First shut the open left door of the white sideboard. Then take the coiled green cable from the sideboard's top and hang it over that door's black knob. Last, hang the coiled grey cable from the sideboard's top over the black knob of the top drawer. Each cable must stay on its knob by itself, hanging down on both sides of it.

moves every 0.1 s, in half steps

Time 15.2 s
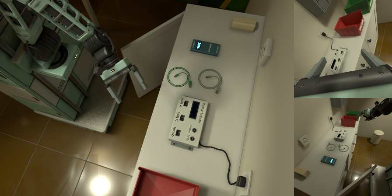C568 R468698331548555432413542474110e384604391

R498498502500500500489
R503506518500496502500
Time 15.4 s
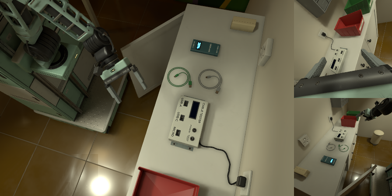C568 R468698331548555432413542473110e384604391

R508516544500490506474
R514528573502486508500
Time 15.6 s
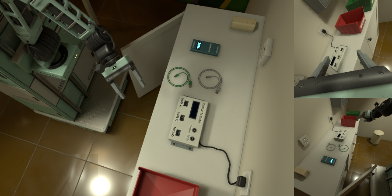C568 R469700337549556434413540470084e384604391

R515534591501482510485
R514538601501480512500
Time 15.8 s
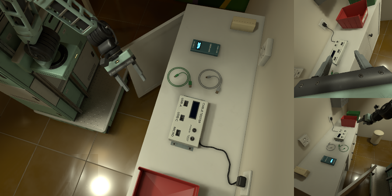C568 R471704347551559437414537464070e386605392

R512538605501478512486
R508538605503478512500
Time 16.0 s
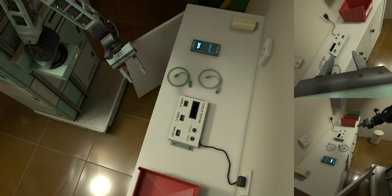C568 R472708355553561440415534459056e388605393

R504538604501480512486
R500536604501480512500
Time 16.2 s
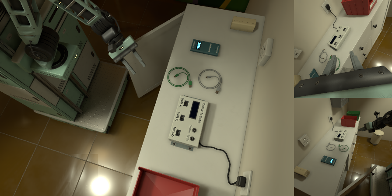C568 R473713368555564446417530452042e390605395

R498538606501480512487
R494536604503480510500
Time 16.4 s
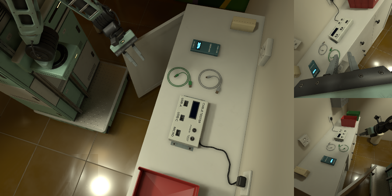C568 R472716379556566450420527446029e393606397

R494538604503480510486
R492538604501480512500
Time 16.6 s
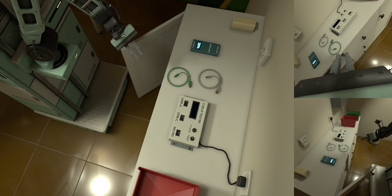C568 R472720389556569454423524441015e396607399

R490538604501480512492
R486538603503480512500
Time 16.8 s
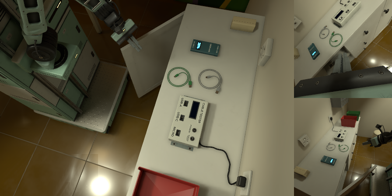C568 R471724398556571458425522437003e400608401

R484540601503480512495
R484542601501480510500
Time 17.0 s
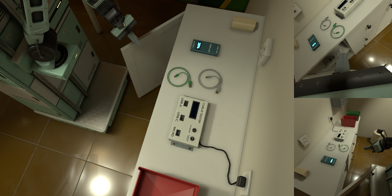C568 R469729411556574463430518431000e403610404

R482544603501480510500
R480546599501482510500
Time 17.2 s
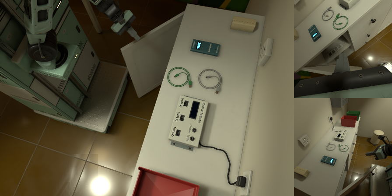C568 R467733421556576467435516426000e408613408

R479548595503482512500
R477552595503482512500
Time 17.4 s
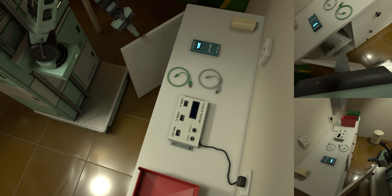C568 R466737428555578470437515423000e413616412

R475556591501480510500
R473564585501480510500
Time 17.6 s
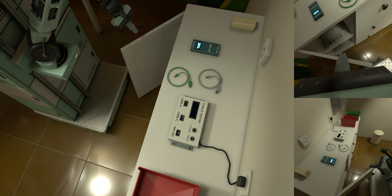C568 R462745440554581475444512418000e418620417

R474570579501482510500
R472578565501482510500
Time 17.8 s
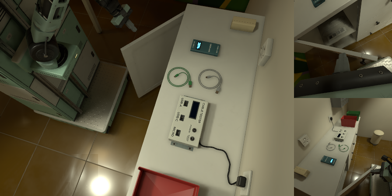C568 R460753448552583479448510415000e423625423

R473582547501482510500
R479580519503484510500
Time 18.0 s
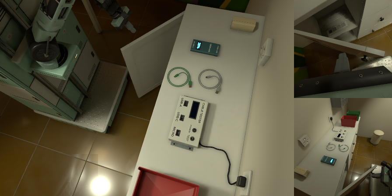C568 R458759451550584481452509412000e428632428

R488570495504488508500
R508550466
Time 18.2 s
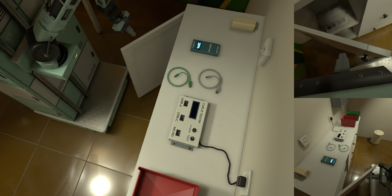C568 R457767451549586485456509411000e433637430

R529526444500500502500
R544508430500504500500
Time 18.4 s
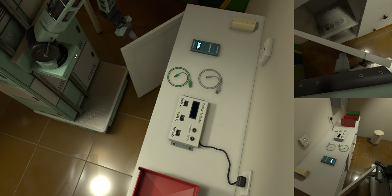C568 R459770446548586485456508410000e436639427

R550502427500506500500
R554500427500510500500
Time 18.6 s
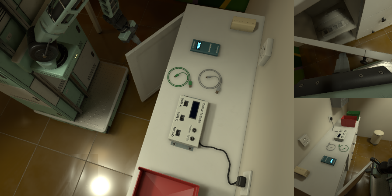C568 R466771436547586484454508412000e438639422

R558500433500510500500
R560500437500510500500
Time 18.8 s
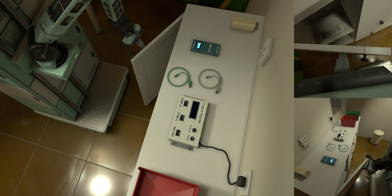C568 R472771430547587482451509413000e439638417

R564500437500510500500
R565500442500512500500
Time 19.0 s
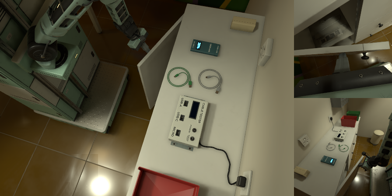C568 R479771423546587480447509415000e441639413

R567500446500512500500
R569500452500512498500
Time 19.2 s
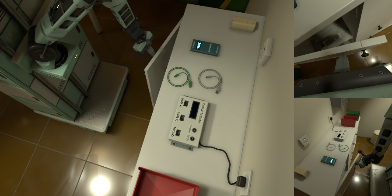C568 R484771419545587479445508417000e442639410

R571500456500510498500
R564500464500508500500
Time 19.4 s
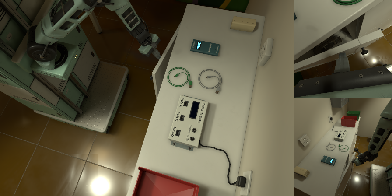C568 R493772413544587477441509420000e443641408

R552500471500506500500
R541500478
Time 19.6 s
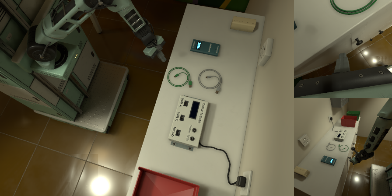C568 R498772410543587476439509421000e444642407

R535500484e511512489
R525498489498502498500e507508490
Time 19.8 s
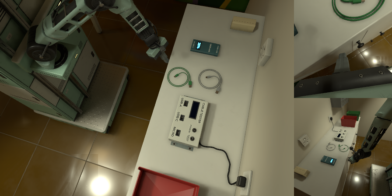C568 R502772409544587476439509421000e445643406

R510498497
R502498500500500500500
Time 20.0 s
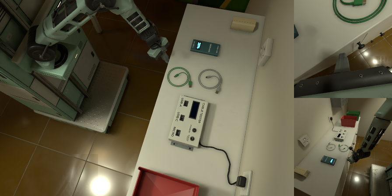C568 R503772409544586475439509421000e446644405

hold
R498498500
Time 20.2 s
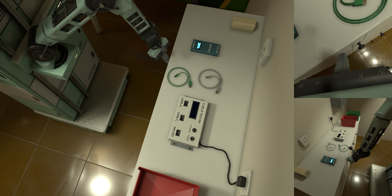C568 R503772408544587475439509421000e446644405

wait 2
R496496502
hold
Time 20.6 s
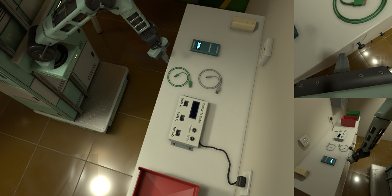C568 R503772408544587475439509421000e446644405

hold
R498498502
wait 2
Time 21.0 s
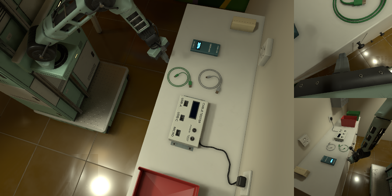C568 R502772409544587475439509421000e445643405

R490480497500510500500
R480460495498522502500
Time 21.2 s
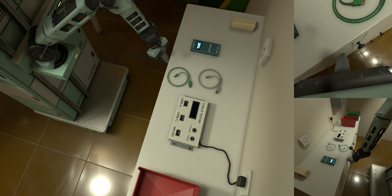C568 R502771408543587475437509423000e445643405

R470442492498532504500
R467436490498536504500
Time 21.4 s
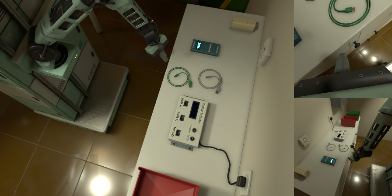C568 R499765408539587469429507430000e442638406

R465432488496538504500
R467434486496536504510
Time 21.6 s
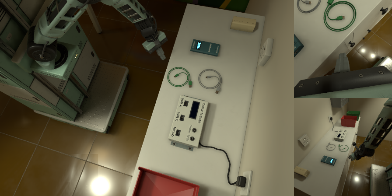C568 R497760407535587465422506438000e438634406

R473436476498538506508
R484440463498538506519
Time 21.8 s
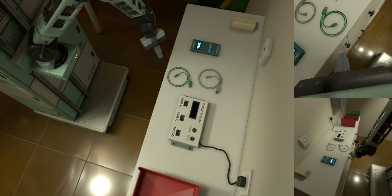C568 R493753405529587460415504448000e434630404

R505448442496536504500
R522458423496534504527
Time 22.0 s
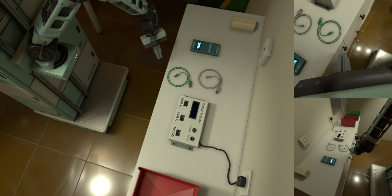C568 R493746399520587455407502463016e433629402

R535474408498528504500
R539492408498520502500
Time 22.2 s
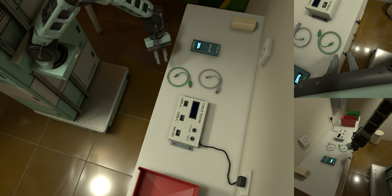C568 R496743390514587452404500473027e434630397

R534508424498512500500
R527518443
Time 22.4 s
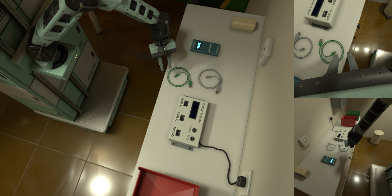C568 R500744381511587451402500478027e436632394

R516514471
R505506488
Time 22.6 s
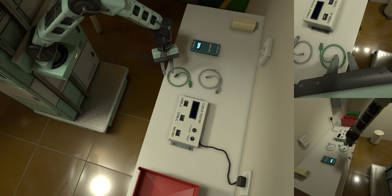C568 R502746377511587451402500478027e438634392

hold
hold
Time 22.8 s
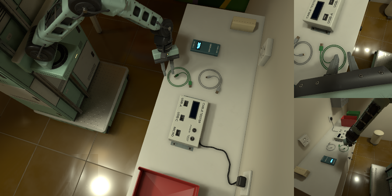C568 R502746377511587451402500478027e438634392

hold
R500514496
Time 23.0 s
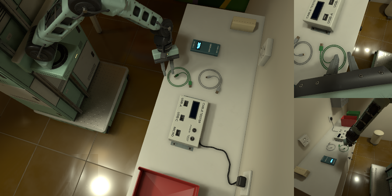C568 R503746377511586451402500478027e438634392

R503532488
R503544486
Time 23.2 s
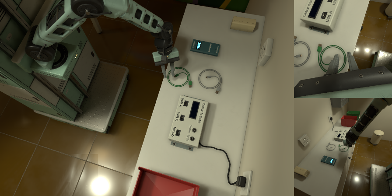C568 R503751375511586451402500478027e440636392

R503542490
R500536496
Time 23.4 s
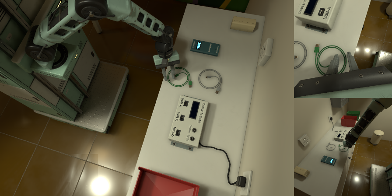C568 R503755374511587451402500478027e442639392

R498526500
R498516500
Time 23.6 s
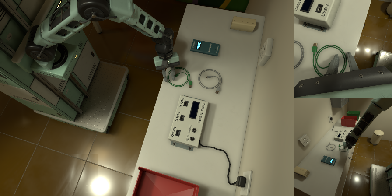C568 R503757374511586451402500478027e444640392

R498510502
hold
R498510500502500500473
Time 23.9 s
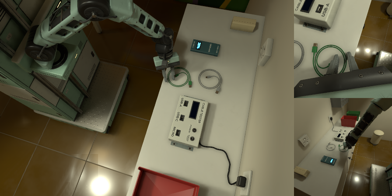C568 R503757374511586450402500478027e444641392

hold
hold
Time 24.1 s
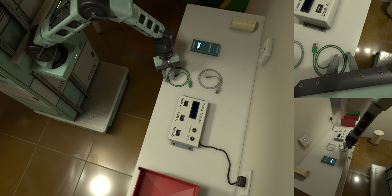C568 R503757374511586451402500478018e444641392

hold
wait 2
R498496500
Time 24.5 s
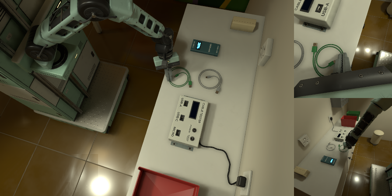C568 R503757374511586451402500478003e444641392

R498472500
R500448500e477472487
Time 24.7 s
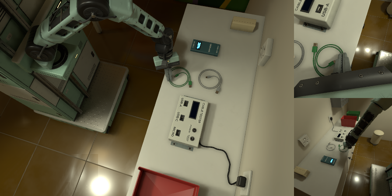C568 R503756374511587451402500478002e443639392

R498436500e473468486
R498450500e478474493
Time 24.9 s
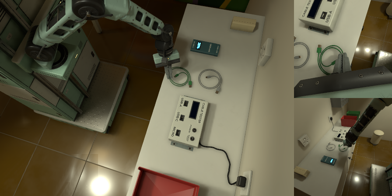C568 R503749374511587451402500478002e440636390

R498476500e490488497
hold
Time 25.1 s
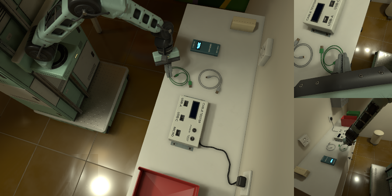C568 R503746374511587451402500478002e438634390

R498498502
hold
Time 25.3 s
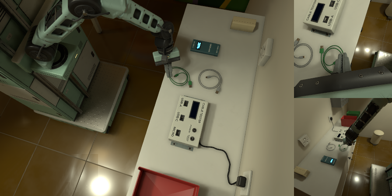C568 R503746374511587451402500478002e438634390

R498494504
R494472508498502494500
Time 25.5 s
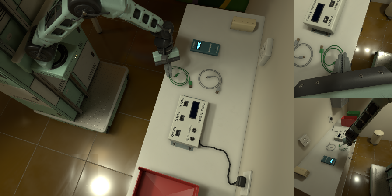C568 R503746374511587451402500478002e438634390

R489442511499506488500
R483416515499510482500
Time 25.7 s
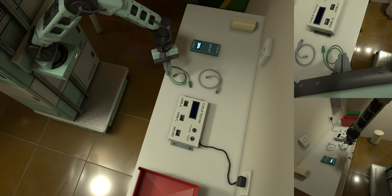C568 R502741375514586451402504480002e435630391

R477406519499512478500
R471404524497512476500
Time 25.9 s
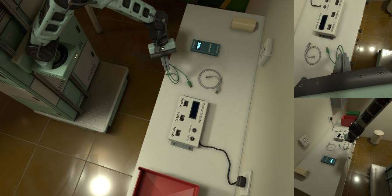C568 R500731377518585450402512484002e428624393

R462412530497512474500
R446442537497512474500
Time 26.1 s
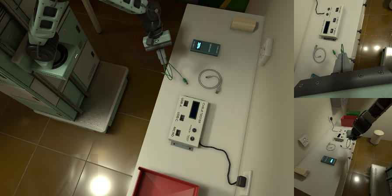C568 R497722380524582448403521488002e420618396

R434474542497512474500
R436504542497512478500
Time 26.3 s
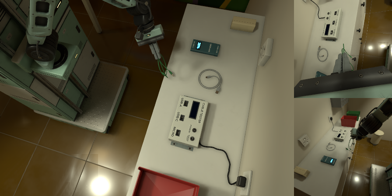C568 R490719384530579447405530492002e413614399

R442524539497512480500
R450548533497512476500
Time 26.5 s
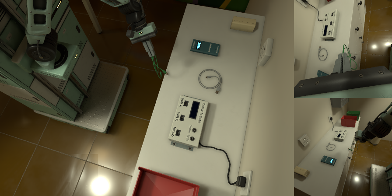C568 R484721388533576445407537495003e410613402

R456568530498514470500
R471584522498516468500e562540544
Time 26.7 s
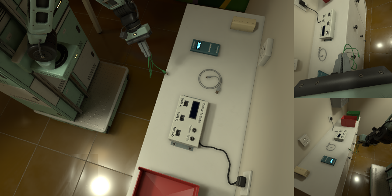C568 R479728391538572442411546499003e413615406

R485592515500516468500e584560547
R495598510500516466500e593578551
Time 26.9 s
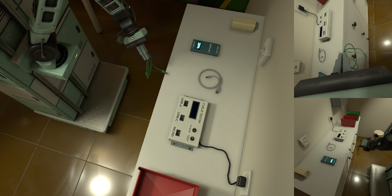C568 R478738393543567440417556503003e421621411

R498600506498516466500
R498600504498516466500
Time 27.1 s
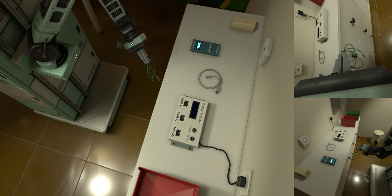C568 R478748393547561436425565507003e431630417

R498598502498516466500
R496598502498516464500
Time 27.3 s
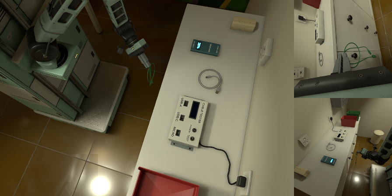C568 R478759394550555433433574511003e440642423

R498598500498516466500
R510592497500514470500
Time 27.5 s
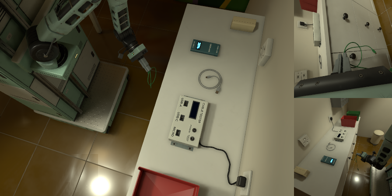C568 R478769394553548430444582513003e447656429

R529580492499512474500
R549556485499508482500
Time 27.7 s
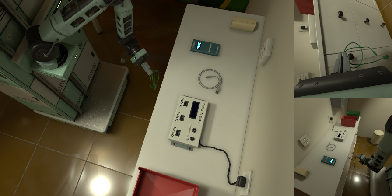C568 R479776393554544428450586515003e451668432

R565530480
R567512478
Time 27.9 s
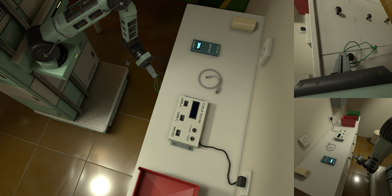C568 R487782391554540426456588516003e453673431

R561506479
R545506477
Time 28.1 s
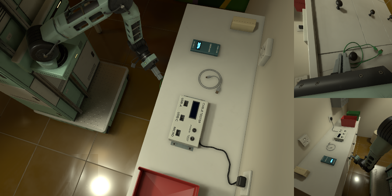C568 R494783388554540426456588516003e454674428

R530508472e514514471
R512514469e511514479
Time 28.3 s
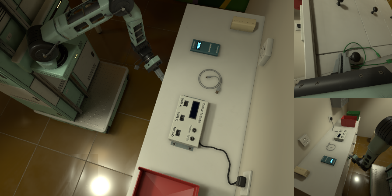C568 R497784385554541426456588516003e456675426

R498518470e509516486
R491524475e509524490
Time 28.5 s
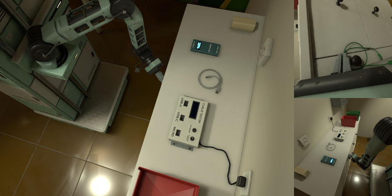C568 R497786382554541426456588516003e457677424

R491526481
R495516490
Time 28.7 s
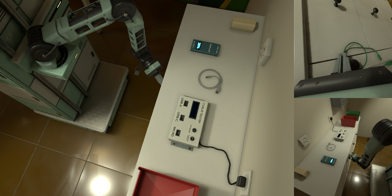C568 R497789380554541426455588516003e458680423

hold
hold
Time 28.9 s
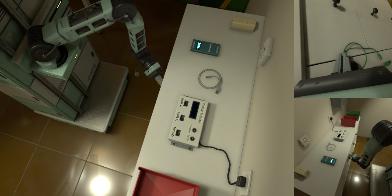C568 R496789380554541426456588516003e458680423

hold
R498500500500500498500
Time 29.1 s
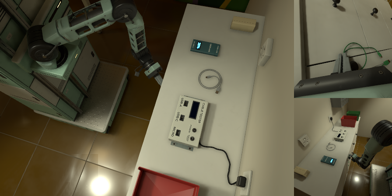C568 R496789380554541426456588516003e458680423

hold
hold
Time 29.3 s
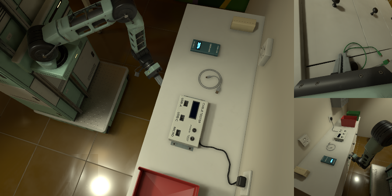C568 R496790380554540427456588516003e458681423

hold
hold
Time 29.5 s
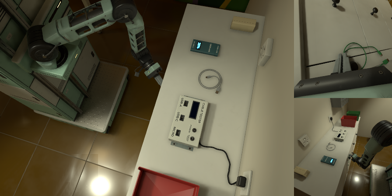C568 R496790380555540427456588516003e458681423

hold
hold
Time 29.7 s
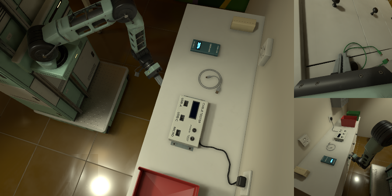C568 R496790380555540427456588516003e458681423

hold
hold
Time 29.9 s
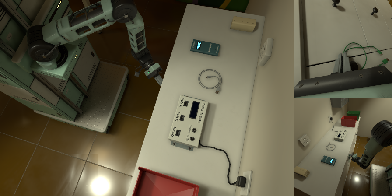C568 R496790380555540427456588516003e458681423

hold
hold
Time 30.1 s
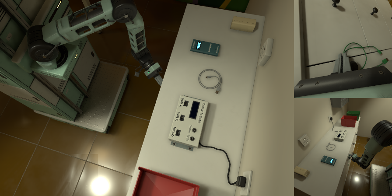C568 R496790380555540427456588516003e458681423

hold
R498498502500500500519
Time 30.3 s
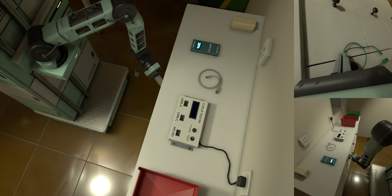C568 R496790380555540427456588516003e458681423

R496498502
R494498502
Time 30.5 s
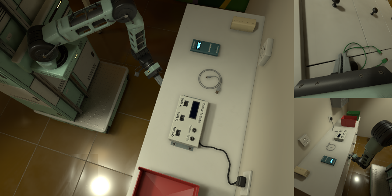C568 R496790380554541427456588516003e458681423

R494498502
R492498504
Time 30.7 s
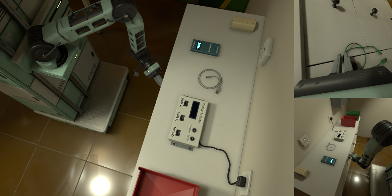C568 R496790380554541427456588516021e458681423

R486496505
R467492510
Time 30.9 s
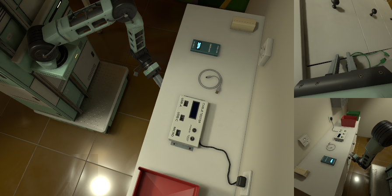C568 R494789380555541427456588516022e458680424

R451484515500500502500
R447466519499492512500
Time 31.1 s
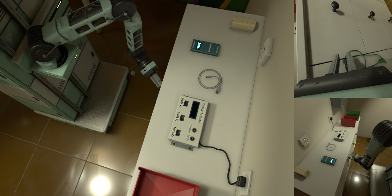C568 R490788382554541427456588516022e457679425

R453450517499486522504
R461440514498482528500
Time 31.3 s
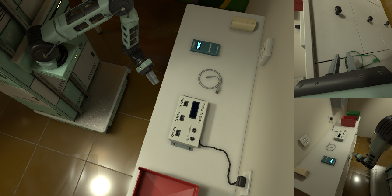C568 R485783384555545429448585513022e455672426

R471440510496482528506
R479446509497484526500
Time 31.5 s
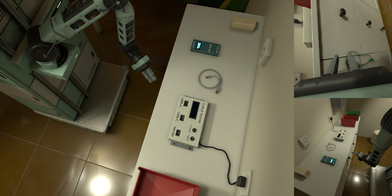C568 R482777385555550433439579509028e451663425

R484458507499486520500
R490476503
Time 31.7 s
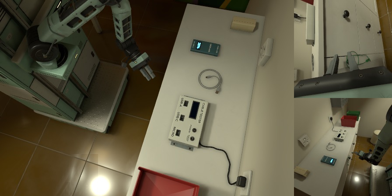C568 R480773386554554435433574505028e449656424

R496490500500498504500
hold
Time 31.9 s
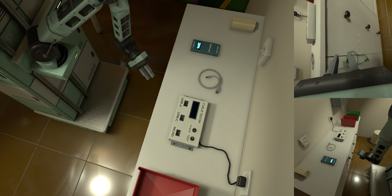C568 R480772386554554436432573504028e448654424

R500500500
hold
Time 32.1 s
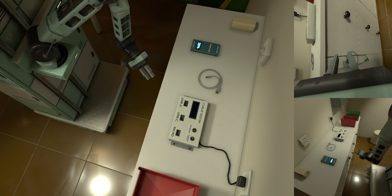C568 R480772386554555436431573504028e448654424

hold
hold
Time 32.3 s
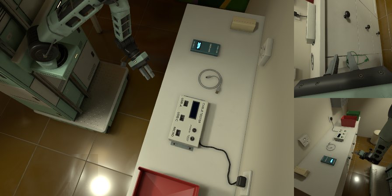C568 R480772386554555436432573504028e448654424

hold
R500482502502496508500
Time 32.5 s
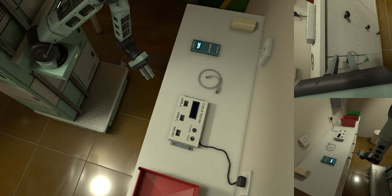C568 R480772386554555436431572504028e448654424

R502466502501492518500
R504450502502490528500
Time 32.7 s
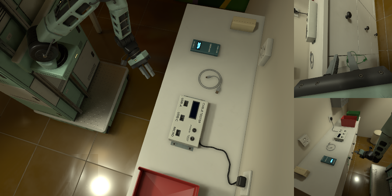C568 R480769386552558437427569503028e446649422

R506444502502488532500
R510440503502486532500
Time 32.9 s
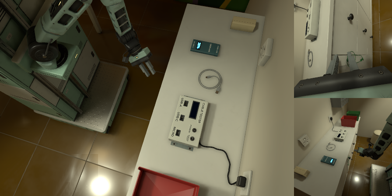C568 R481762386547566441418557499028e441641419

R512444501502486534500
R522444497502488534500
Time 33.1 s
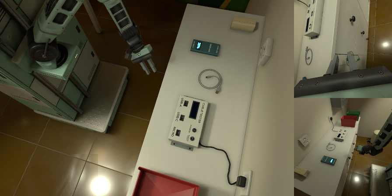C568 R482756386541571443412547496028e435634416

R532448494502488534500
R555454489502488532500
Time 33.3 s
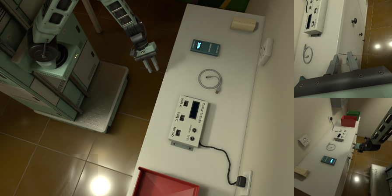C568 R487751385534576445407536492028e431629412

R575464484502488530500
R587474481503488526500
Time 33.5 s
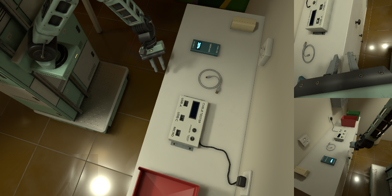C568 R493748384530579447405529490028e432628408

R593480477503490524500
R593482477501490522500
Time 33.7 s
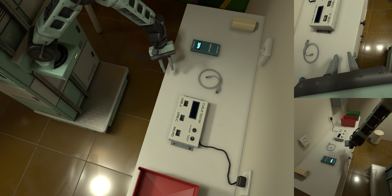C568 R505746381523583449403519486028e435631402

R593484477501490522500
R593482477501490520500
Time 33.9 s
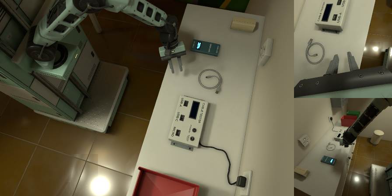C568 R515744378518585450402511483028e440636397

R593484477501490520500
R593492477501492516500
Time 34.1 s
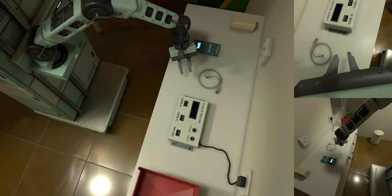C568 R522743377514586450402505481028e445643393

R591506479501494512500
R577516482
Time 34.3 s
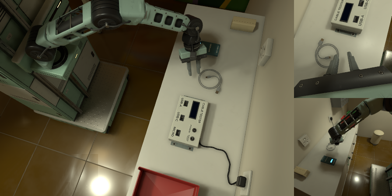C568 R532744374511587451402500479028e451652391

R557520487
R532510494
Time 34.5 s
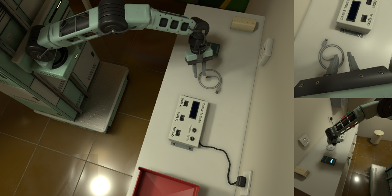C568 R539746372510587452402500479028e455659391

R512502499
hold
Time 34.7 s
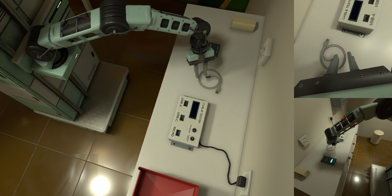C568 R540747372511587451402500478028e456661391

hold
hold
R500514494
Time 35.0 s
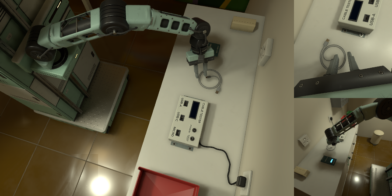C568 R540747372511587451402500478028e456661391

R503532488
R505544486
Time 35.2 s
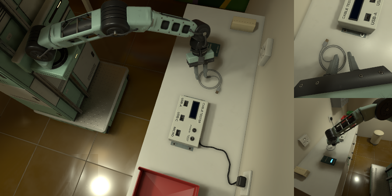C568 R540750371511587451402500478028e457663391

R504540492
R500532496
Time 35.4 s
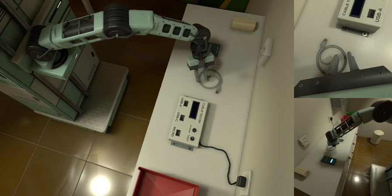C568 R541753370511587451402500478028e458666390

R498524500
R498516500
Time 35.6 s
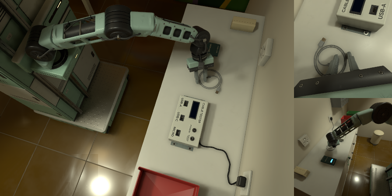C568 R541757370511587451402500478028e458668390

R498512500
R498512500500500500472
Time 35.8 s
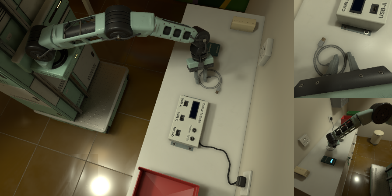C568 R541757370511586451402500478028e458668391

hold
hold
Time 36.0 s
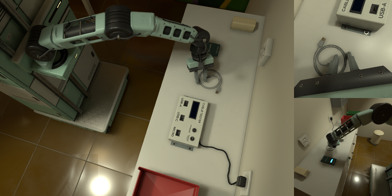C568 R541757370511586451402500478028e458668391

hold
hold
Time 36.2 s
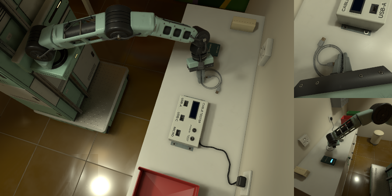C568 R541757370511586451402500478003e458668391

hold
R498498500e503502490
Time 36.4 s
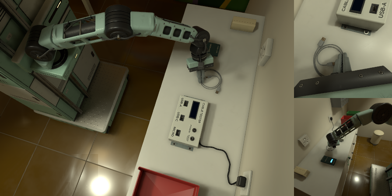C568 R541757370511586451402500478003e458668391

R498474500
R500448500
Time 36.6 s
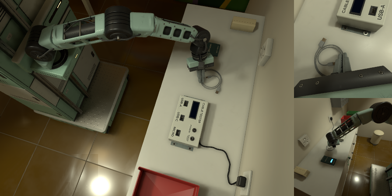C568 R541754370511587451402500478003e458667390

R498434500
R498448500
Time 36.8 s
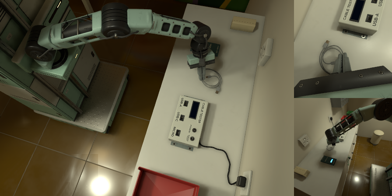C568 R541748370511587451402500478003e457664389

hold
hold
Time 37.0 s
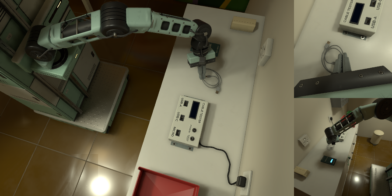C568 R541746370511587451402500478003e456662389

R498498502
hold
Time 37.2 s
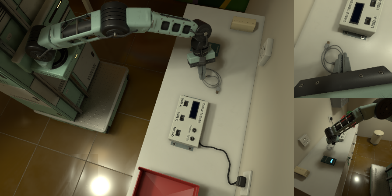C568 R541746370511587451402500478003e456662389

hold
hold
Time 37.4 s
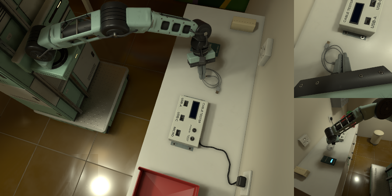C568 R541746370511587451402500478003e456662389

R492468496500504500500
R486438491500506498500
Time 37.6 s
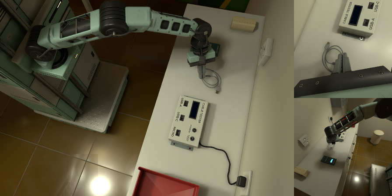C568 R540742369511586451402500480003e456661389

R480410491500510496500
R476402491500512496500
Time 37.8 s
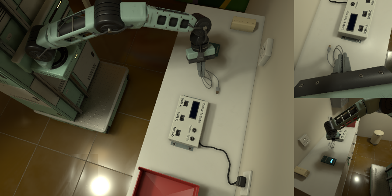C568 R538733368510586451401502483003e453655389

R477392489498512496500
R473392484498512496500
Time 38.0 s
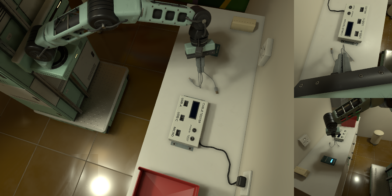C568 R536722367510586450401504487003e449649388

R465398480500512496500
R453404473500514494500
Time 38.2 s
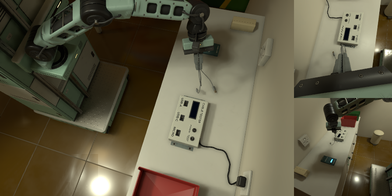C568 R532712364509586450400506492003e445643388

R438422470500514494500
R424444470498514494500
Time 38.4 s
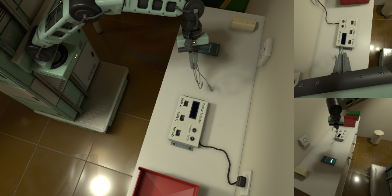C568 R527706362509586449400508496003e439635387

R412472467498514496500
R406490463500514496500
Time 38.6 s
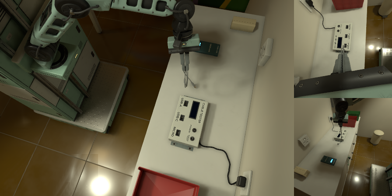C568 R516703358508585448400510502003e432628386

R402502458500512496500
R400506456500510496500
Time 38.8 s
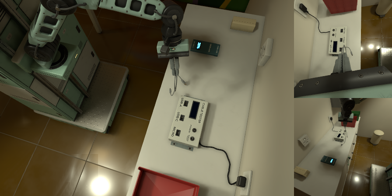C568 R506703353507585448401512505003e425622385

R400508456500510498500
R402508456500512498500
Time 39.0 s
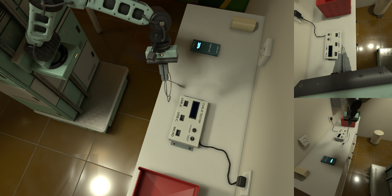C568 R499704349507585448401512508003e418618384

R402508456500512496500
R402508456500510496500
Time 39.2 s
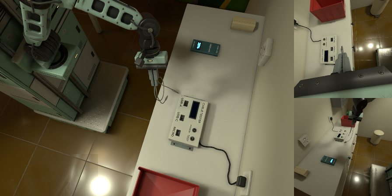C568 R486706344506585448402514513003e411614384

R404512459500510496500
R408520463498512494500
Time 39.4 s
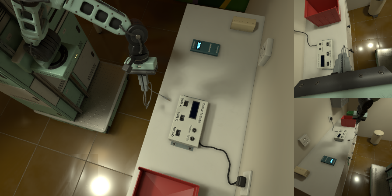C568 R476707339505585448403516516003e405611384

R414536467497512490500
R423554472497512486500
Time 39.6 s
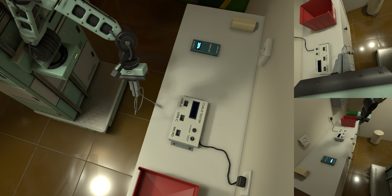C568 R468712336506584446404520520003e400609385

R439574475495510482500
R455588479493510480500e527512487
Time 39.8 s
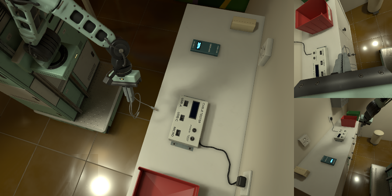C568 R462720333510583444407527523003e400609384

R471594486495508478500
R485592489495508478500
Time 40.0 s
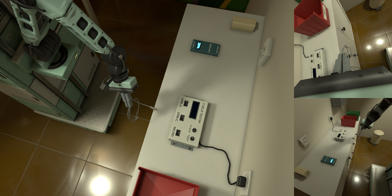C568 R459730331515581443410535526003e404611383

R492588494495506480500e572538474
R494588496493506480500e573548450
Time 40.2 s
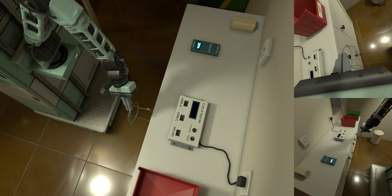C568 R459739331518578441413541527003e412615381

R496592496491504475500e576562434
R500600498492504469500
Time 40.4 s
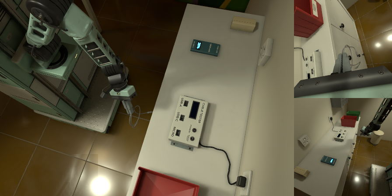C568 R458747330522576439416547527003e420621374

R502602502490504465500
R502602504490502463500
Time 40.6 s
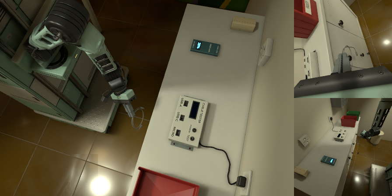C568 R459760330532569435424560526003e429631366

R504598504488502461500
R508592500488502461500e585652455
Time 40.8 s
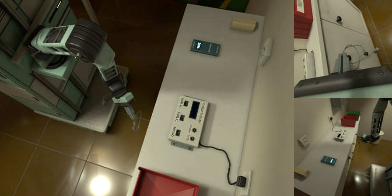C568 R459771330540562432433570524002e439646358

R522576495486502463500e571642478
R545554488486500465500e551614491
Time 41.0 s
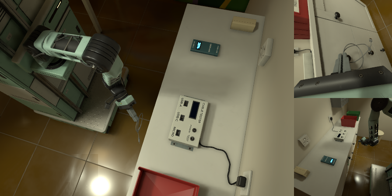C568 R462778330547553429443579521002e446662356

R561534481488500469500
R567518478491502475500
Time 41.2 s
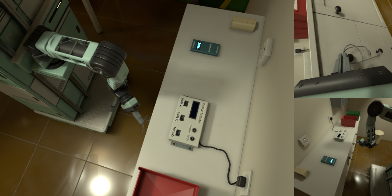C568 R469782327552545427451586518002e450671355

R561508477495502484500
R549504477496500492500
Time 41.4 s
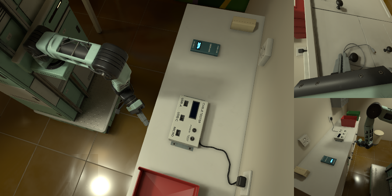C568 R475783325554541426456588517002e451674355

R532508472
R510512468
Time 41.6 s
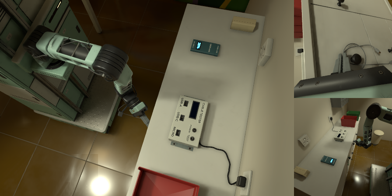C568 R478784322554540426456588516002e451675355

R496518470
R489526475
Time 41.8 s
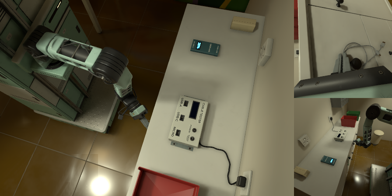C568 R477786319554540426456588516002e450677353

R491526481
hold
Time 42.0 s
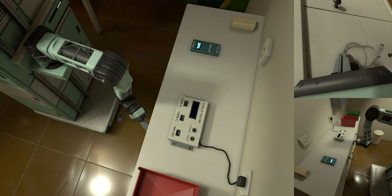C568 R477789317554540426456588516002e450680351

hold
hold
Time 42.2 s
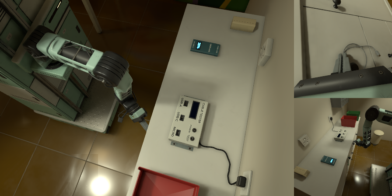C568 R477789317554541426456588516002e450681351

hold
R500498502
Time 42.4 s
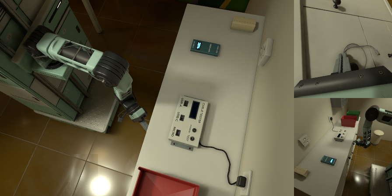C568 R477789317554541426456588516002e450681351

hold
hold
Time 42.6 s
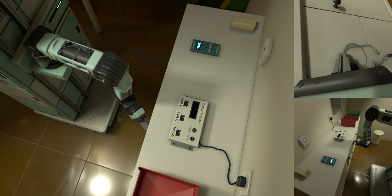C568 R477789317554541426456588516002e450681351

hold
hold
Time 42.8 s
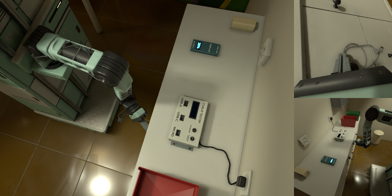C568 R477789317554541426456588516002e450681351

hold
hold
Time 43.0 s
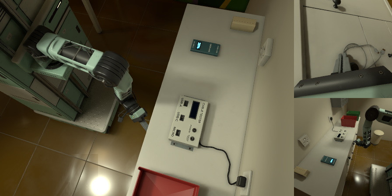C568 R477789317554541426456588516002e450681351

hold
hold
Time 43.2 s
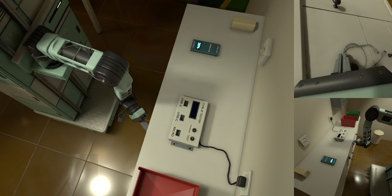C568 R477789317554541426456588516002e450681351

hold
hold
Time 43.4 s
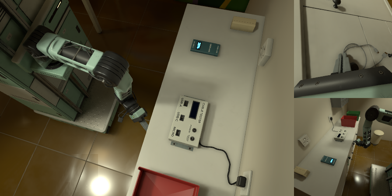C568 R477789317554541426456588516002e450681351

hold
hold
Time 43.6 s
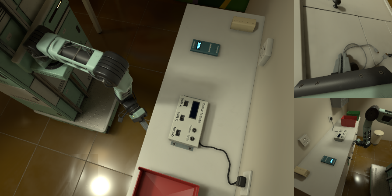C568 R477789317554541426456588516002e450681351

hold
hold
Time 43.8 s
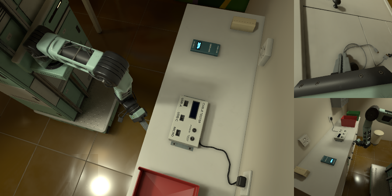C568 R477789317554541426456588516002e450681351

hold
hold
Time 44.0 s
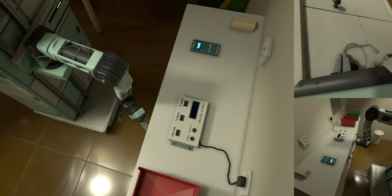C568 R477789317554541426456588516002e450681351

hold
hold
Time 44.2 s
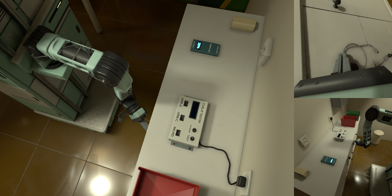C568 R477789317554541426456588516002e450681351

hold
hold
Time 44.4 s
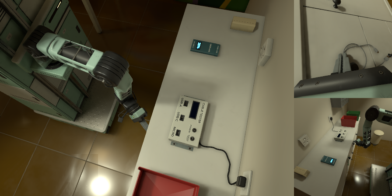C568 R477789317554541426456588516002e450681351

hold
hold
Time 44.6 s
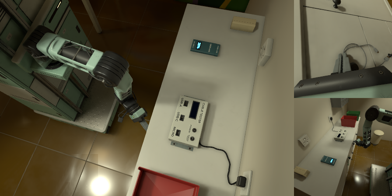C568 R477789317554541426456588516002e450681351

hold
hold
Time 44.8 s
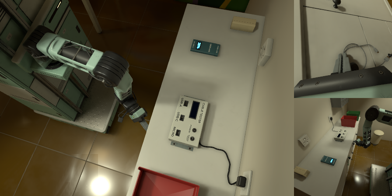C568 R477789317554541426456588516002e450681351

hold
hold
R498498502500500500520
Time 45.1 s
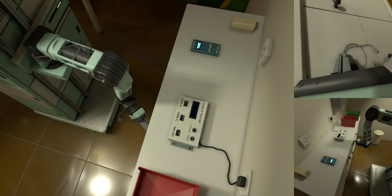C568 R477789317554541426456588516002e450681351

R496498502
R494498502
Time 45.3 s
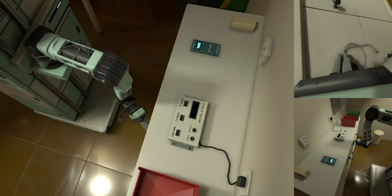C568 R476789317554541426456588517006e450681351

R492498502
R494496502
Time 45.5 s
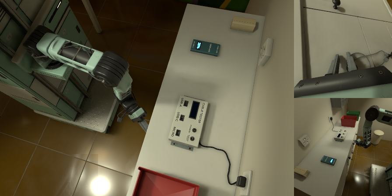C568 R476789317554541426456588516022e450681351

R488496505
R473494511
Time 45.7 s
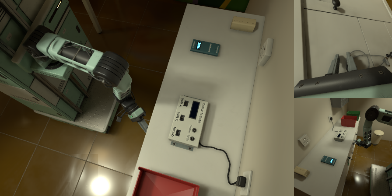C568 R475789317554541426456588516022e450681351

R457490516500500500513
R445482523
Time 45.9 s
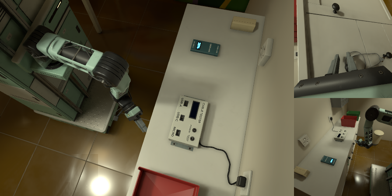C568 R471788319554541427456588517022e450681351

R436476530498500500540
R432470538498500500530
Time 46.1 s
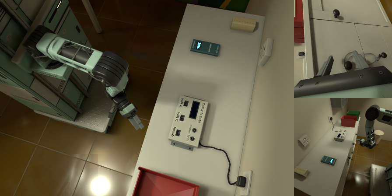C568 R463785323554541426456588516065e450680351

R431468544500500500532
R433464546
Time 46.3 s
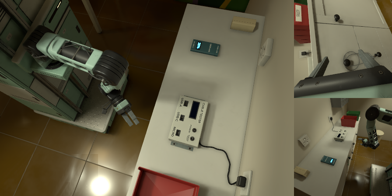C568 R457783326554541427456588516093e450679351

R439466545500500498517e511502519
R448470537e520506537
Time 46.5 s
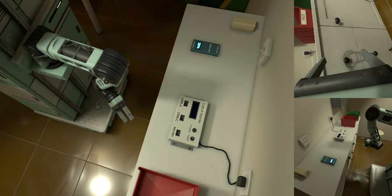C568 R450779332555541427456588517110e451679353

R460478530498500500500e523510545
R477488517e516506531
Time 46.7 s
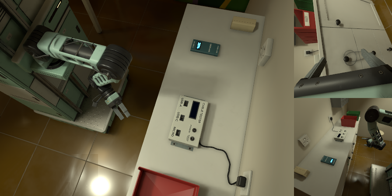C568 R446777335555541427456588516110e454680357

Re507502512
R498496500
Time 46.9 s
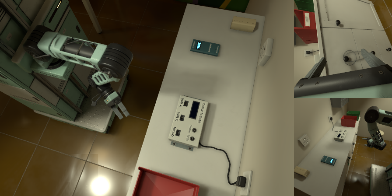C568 R445777335554541426456588516110e454680359

hold
hold
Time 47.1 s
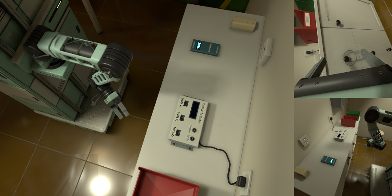C568 R445776335554540426456588516110e454680359

hold
hold
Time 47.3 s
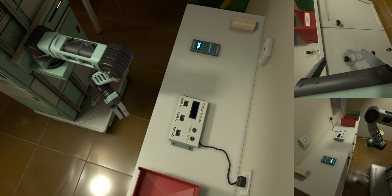C568 R445776335554540426456588516110e454680359

hold
hold
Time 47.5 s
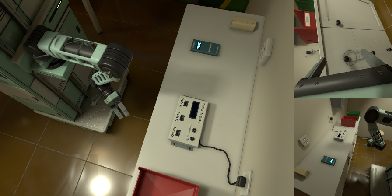C568 R446776335554540426456588516110e454680359

done
